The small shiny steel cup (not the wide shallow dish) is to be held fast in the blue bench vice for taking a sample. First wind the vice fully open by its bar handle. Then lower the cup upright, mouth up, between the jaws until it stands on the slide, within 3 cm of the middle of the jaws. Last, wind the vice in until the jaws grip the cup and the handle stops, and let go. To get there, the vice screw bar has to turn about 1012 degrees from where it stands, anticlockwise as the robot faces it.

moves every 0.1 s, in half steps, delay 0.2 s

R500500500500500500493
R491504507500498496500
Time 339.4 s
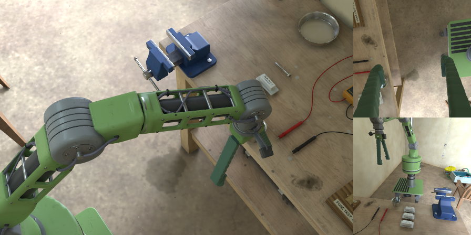C561 R531844409500600500418500443140e440741382

R478508519499494490479
R462514537496488484500
R447520549495482476466
R439526558495480472500
R433526561496480470466
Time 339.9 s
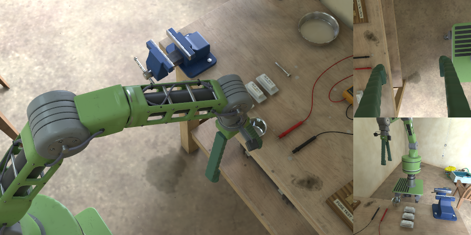C561 R523848416512599498424508436124e428734384

R433526563494478470500
R435526562494478470468
R433526563495478472500
R433528563497478472471
R435528562497480472500
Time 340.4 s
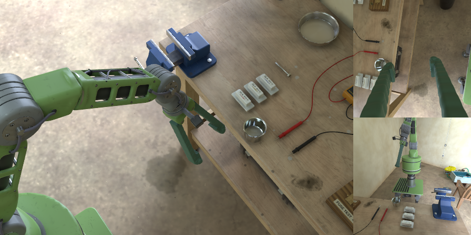C561 R505855433540592498443523421079e408725387

R437526560497480474500
R439526560497480474483
R437528560497480474500
R433528565495480474475
R432528569495478472500
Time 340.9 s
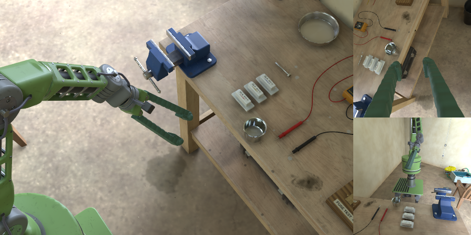C561 R487862449563578504467531411047e399724395

R434530570496478470476
R436532572498478470500
R438534572497476472476
R440536570497476472500
R444534569496478470500
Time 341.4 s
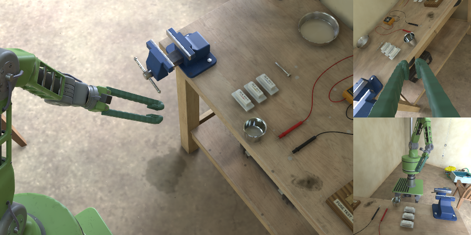C561 R469871469580558515494532405007e392734419

R446536569496478470500
R448538569494476470500
R452538566494476470500
R456538566496478470500
R456540568496478470500
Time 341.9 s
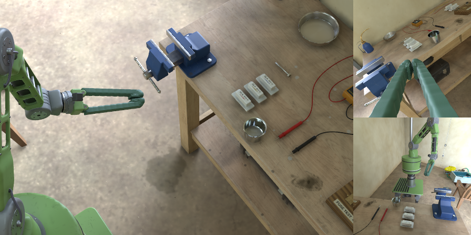C561 R454881487588536530522525406000e380756445

R458544568494476470500
R458546570494476470500
R459546574496476470500
R461544573496476470500
R474538570495478472500
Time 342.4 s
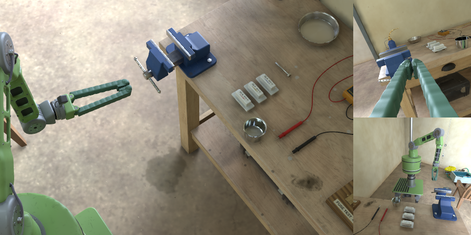C561 R442893507587512547546511412000e370786462

R498530565496482480500
R519520556499488488500
R534510544
R532504530
R520500514
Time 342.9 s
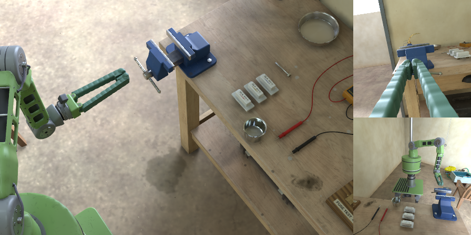C561 R442900523582499557557500418000e374805467

hold
hold
hold
R511500509
R522498517
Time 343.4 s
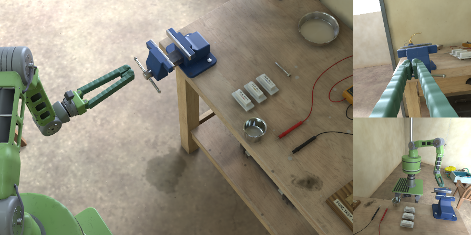C561 R444900525582500558558500418000e377804467

R533498524
R538496530
R538498530
R530500529
R508514531
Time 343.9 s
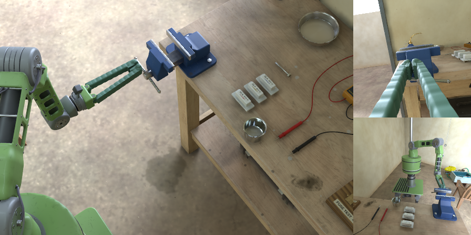C561 R453899531582500557557500418000e384805466

R486534534
R479566527
R484596516
R503610488
R526608450
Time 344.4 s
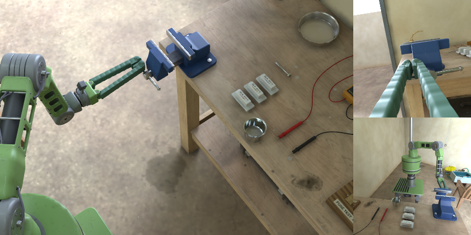C561 R452910539582498557557500418000e382819468

R552568417
R559512408
R561466408
R546422434
R521396471
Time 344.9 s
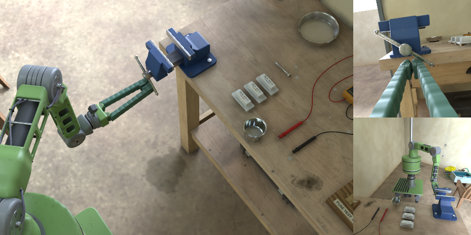C561 R462921522580500559559499420000e394825466

R495390507
R468402550
R448434585
R439494592
R437532596
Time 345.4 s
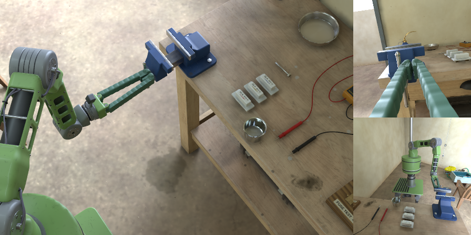C561 R459901524583502556556499417000e389804465

R457580560502498500500
R477602525
R508608479
R531600442
R554554413
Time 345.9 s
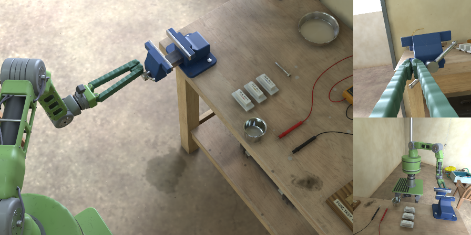C561 R451917537582498557557499418000e382824468

R561500406
R560458410
R540416445
R512394482
R488390518
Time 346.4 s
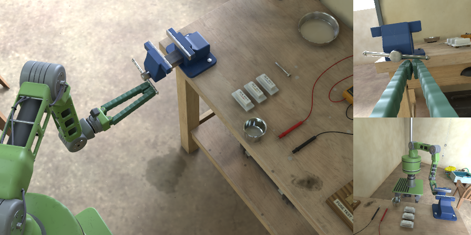C561 R463916518581501559559499419000e396818466

R461406559
R440448588
R435506593
R436546590
R462588549
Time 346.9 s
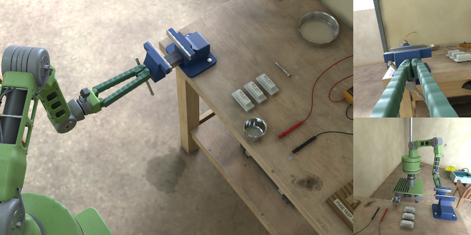C561 R454900531583500556556499417000e384805466

R487604512
R512608468
R538598433
R558542410
R563490404
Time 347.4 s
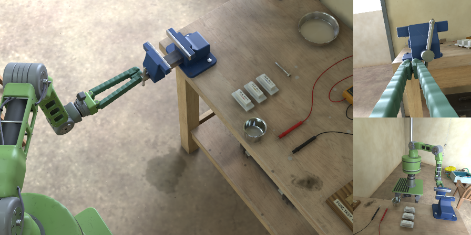C561 R453923531581498558558499419000e384828467

R556444417
R531410454
R507394489
R485388526
R456414570
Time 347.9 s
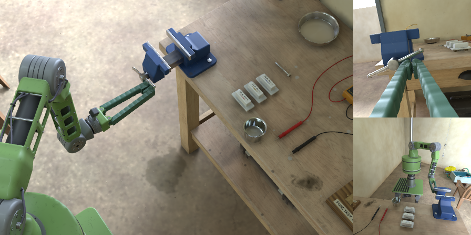C561 R462910516580502559559498420000e395811466

R444458587
R456482566
R474494535
R497500504
hold
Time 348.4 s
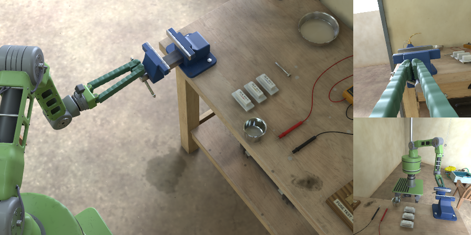C561 R452899530582500557557500418000e383803466

hold
R498500500
R493508509
R479524529
R476534535
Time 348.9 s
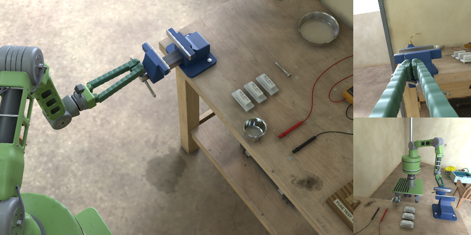C561 R452899530582500558558500418000e383804466

R480536531
R486524518
R495510505
hold
hold
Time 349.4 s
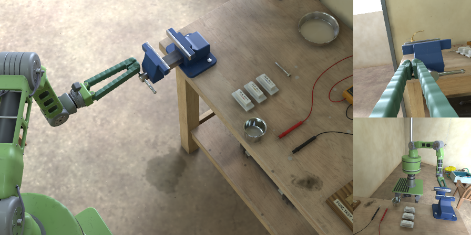C561 R448905536582499557557500418000e380812467

R486496486
R476486467498500502500
R479470442499504506500
R495460428500508514508
R523454423499516522500
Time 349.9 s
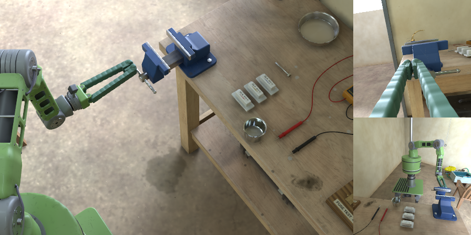C561 R445902529582502557557501418000e377805467

R543454426497520529512
R554460433498522532500
R557468441496522535519
R562474448496522535500
R570478449496522533515
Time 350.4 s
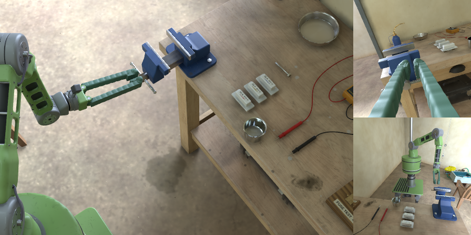C561 R455891511586526544543512410017e383775457

R583484452496522533500
R591488455496522535519
R598492458498520532500
R602496461498518531517
R603500465496520533500
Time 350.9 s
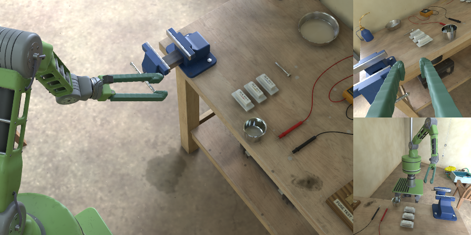C561 R478887498580553527520520404044e400755440

R599500468496520533519
R591500471498518531500
R585502474497516529520
R580500476497514527500
R576502477497514525500
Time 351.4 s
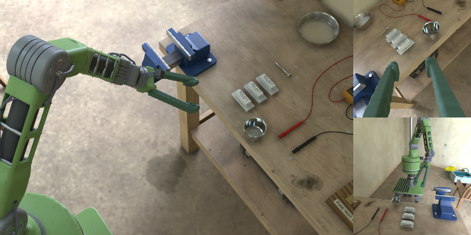C561 R504887489565575513497519402073e417751428

R574502475497514525512
R577506474497516527500
R579510472497516529516
R581518468498516531500
R582524466498518531500
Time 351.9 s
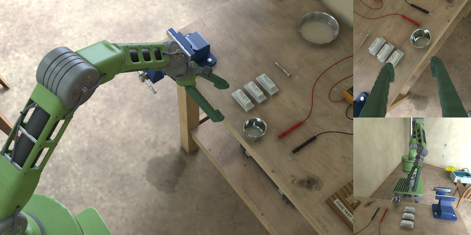C561 R526888483545589502478513403098e434759424

R577528467499516528500
R565528470501514524500
R555526473500514520500
R546524478498512516500
R536524482500508514500
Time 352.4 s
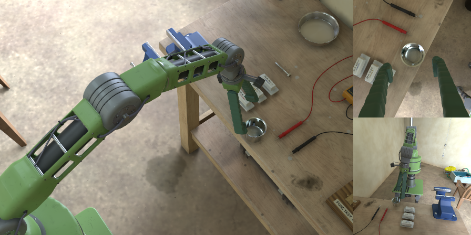C561 R545895474520598495462503408100e454787422

R521514489501504508500
R509504495
hold
R502498502
R502500502
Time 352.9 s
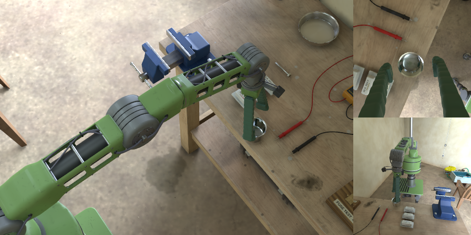C561 R549899471512599495458500409100e461804421

R502514502
R502530504
R504546503
R504556503
R502558504
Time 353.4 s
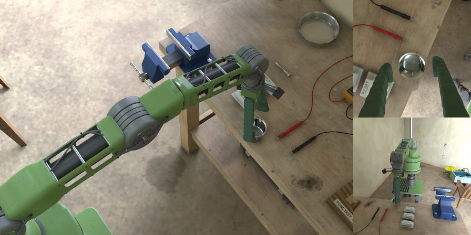C561 R550905471512599494458500409100e461809422

R500550502500500500460
R500532502
R502516502
hold
R500502500
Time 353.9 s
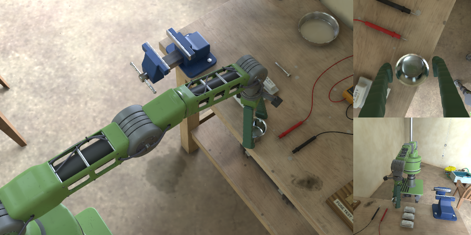C561 R550915472512599494458500409100e462819423

hold
hold
hold
hold
hold
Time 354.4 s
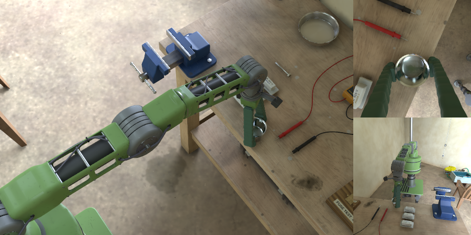C561 R550916472512599494458500409081e462819423

hold
hold
R500496500
R500482500
R498462500
R491436505500492500500
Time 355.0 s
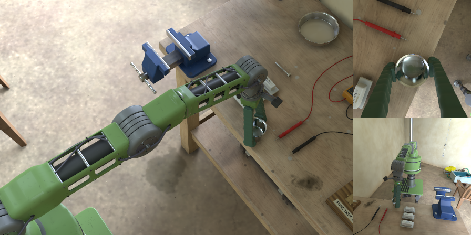C561 R550915472512599494458500409080e462818423

R479420513500482500500
R463416527500474500500
R450424540498470500500
R442434549498468500500
R437446558500470502500
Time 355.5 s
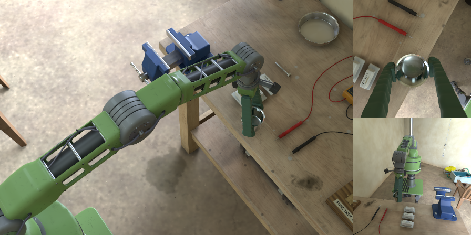C561 R545897476514599497472501404080e456793424

R435456562500472502500
R434464567500472502500
R432472571500474502500
R432474571500474502500
R432478571500474502500
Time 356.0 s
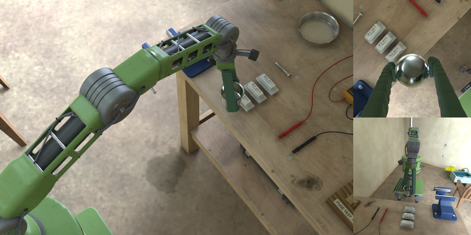C561 R527884493515599500500500400080e445780430

R430478573500474500500
R430482573500474500500
R428486571500472502500
R428492571500472502500
R428494573502472502500
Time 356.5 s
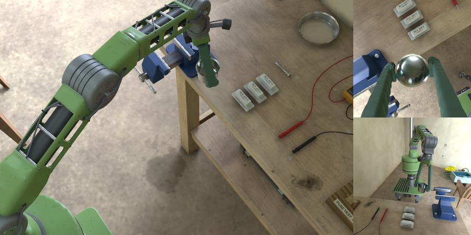C561 R508878513514599503525499403080e435779438

R428498573502470502500
R430500571502472500500
R432506567500474500500
R435510562500478500500
R452514550502486502500
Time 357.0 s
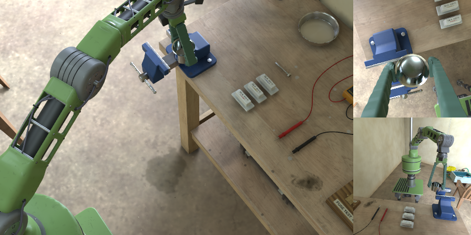C561 R488877532512599507550500413080e426784447

R468512534
R484506516
R495502505
hold
hold
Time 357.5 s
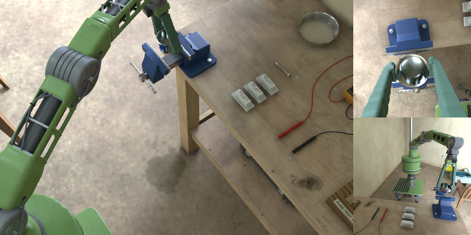C561 R479880542511599508557500418080e423789451

R500514500
R500534502
R500552502
R498560502
R498556502
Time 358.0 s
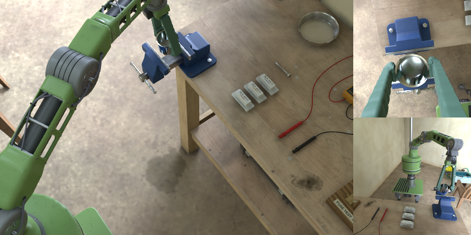C561 R479885542511599508557501418080e424792451

R500548500
R500534500
R500520500
R500514500
R500516500
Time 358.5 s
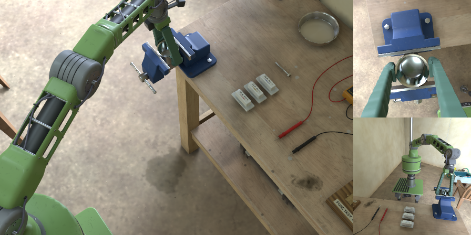C561 R478898542511599508557501418080e424796452

hold
hold
hold
R500502500500500500520
hold
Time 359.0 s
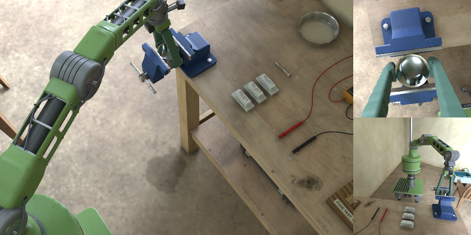C561 R478900542511599508557501418080e424797453

hold
hold
hold
hold
R500488500
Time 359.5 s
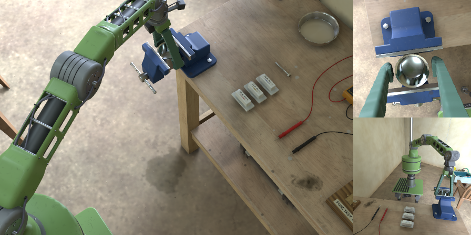C561 R478900542511599508557500418100e424797453

R498470498
R496454497501498494494
R493444495504496483500
R491444493507494473485
R488450487508492467500
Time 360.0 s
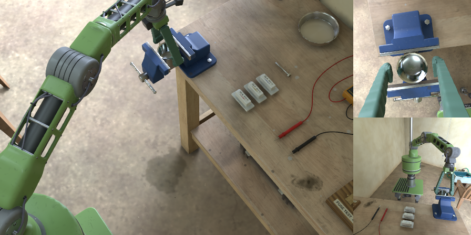C561 R478892542517598510558499418100e421785450

R486460484510492465477
R481466480510492465500
R477474477508490467477
R473482473508492469500
R472490469508492469472
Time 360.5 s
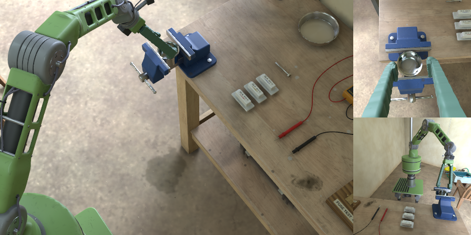C561 R473881537545586522562487423069e406759442

R470494469506492469500
R468498468507494471473
R467500464508494469500
R465502462510492467475
R463506464510492467500
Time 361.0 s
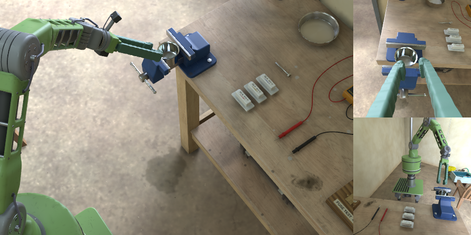C561 R465880528565568533563476426026e395751438

R468512468510492465481
R475516473512492464500
R479520476512492464500
R485526480512492464500
R490532483512492464500
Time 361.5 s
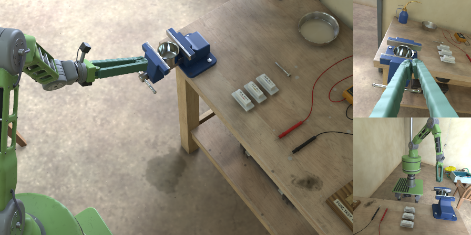C561 R456883519579541545559464428000e386759447

R496540486510492463500
R503546490510492463500
R507546493512492464500
R512540499510492469500
R523538507506494479500
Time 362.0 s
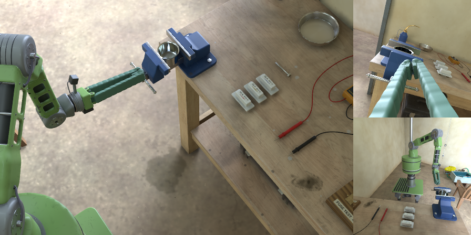C561 R455894516583509554552452429000e385790463

R534540516503498492500
R533540506
R523544487
R512562482
R507586491
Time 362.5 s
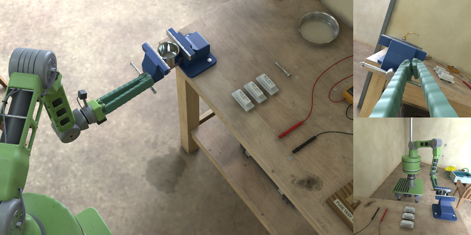C561 R462904517583499556548450428000e393809466

R495606511
R477600539
R454552566
R443522579
R454490568
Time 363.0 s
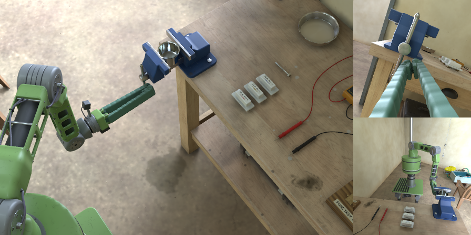C561 R458924523583498556547450427000e388829467

R471472542
R485474524
hold
R497494504
hold
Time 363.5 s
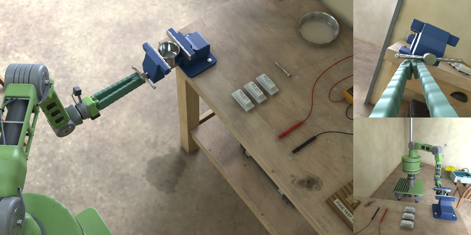C561 R451920533583500556548450428000e382826468

R498498500
R498494502
R497490504
R495488507
R495486507
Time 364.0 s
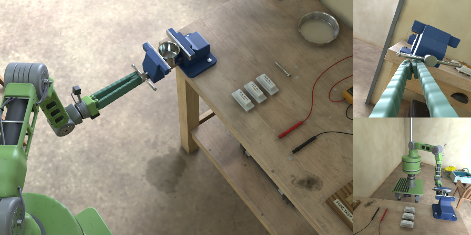C561 R451920533583500556549450429000e382825468

R495486507
R495484509
R495484509
R495482509
R495482507
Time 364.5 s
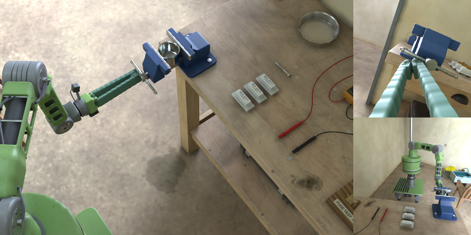C561 R450918534583500556549450428000e381823468

R497482506
R497484504
R498486502
R500486500
R500488500
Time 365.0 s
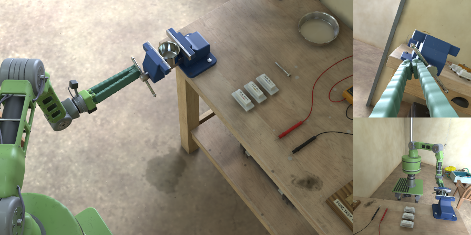C561 R449914536582500557549450429000e380820468

R500486500
R500488500
R502488500
R502488498
R502488498
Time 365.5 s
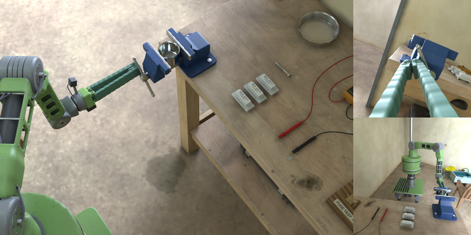C561 R449911536582500557549450429000e380817468

R502488498
R504488498
R503488496
R503488496
R503488496
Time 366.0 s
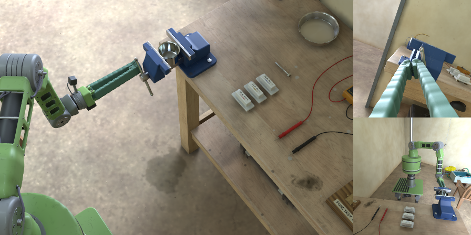C561 R450908535582500557549450429000e381813467

R503486496
R505486493
R507486491
R507488491
R507488491
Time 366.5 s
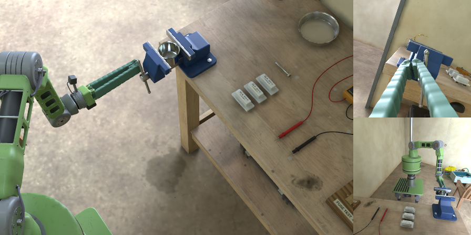C561 R450905535582500557549450429000e381811467

R507490489
R509490489
R509490489
R510490487
R510492487
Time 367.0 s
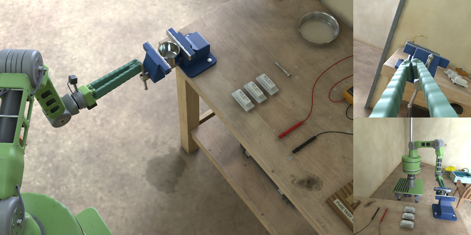C561 R451903533582500557550450429000e382808467

R512492484
R514492482
R516492480
R518492480
R502500498500502500500
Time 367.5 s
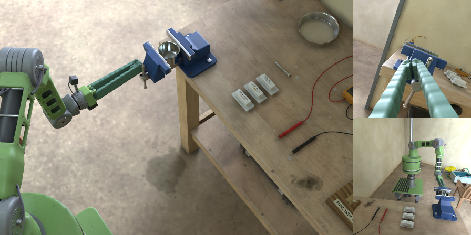C561 R452902532582500558550450429000e383806467

hold
R502502498
hold
hold
hold
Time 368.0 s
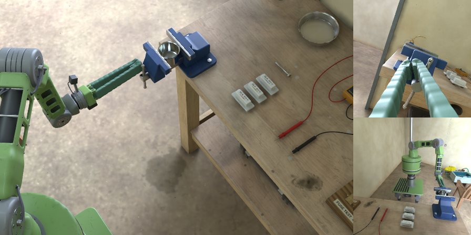C561 R452901533582500557550451429000e383806467

R498510498498502498500
R486514500498502498540
R468514488500502500540
R450506474500500500540
R439496461500500500540
R434484456500500500540
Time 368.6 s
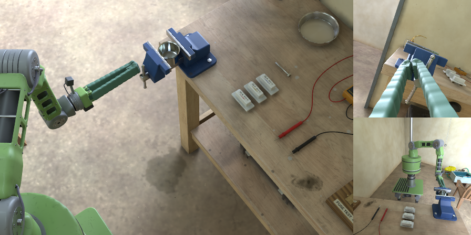C561 R445903530582500557549450429000e377808467

R443480461500500500540
R456480469500502500540
R478488485500502500540
R493496495500502500540
R500500500502502500540
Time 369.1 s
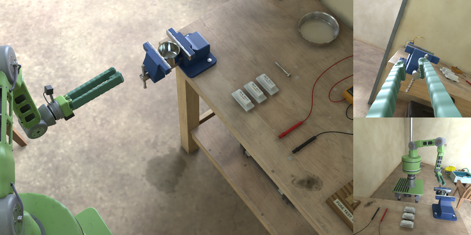C561 R432899521582501557550450429042e365802466

R500500500502500500540
R500500500500500500540
R500500500500500500540
R500500500500500500540
R500500500500500498540
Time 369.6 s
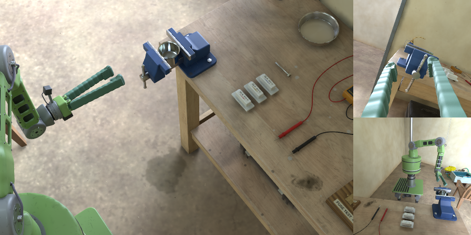C561 R432899521582500557549450429087e365803466

R500500500500500500540
R500500500500500500535
R500500500
hold
hold
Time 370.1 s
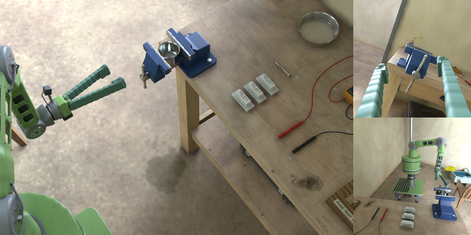C561 R432899521582500557549450429132e365803466

hold
hold
hold
hold
hold
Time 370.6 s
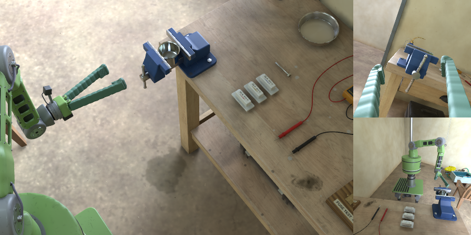C561 R432899521582500557549450429140e365803466

hold
hold
hold
hold
hold
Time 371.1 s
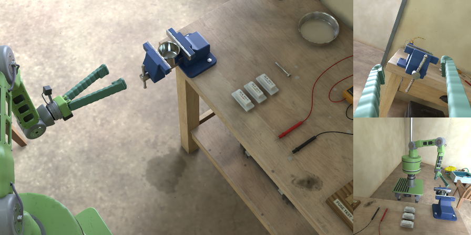C561 R432899521582500557549450429140e365803466

done
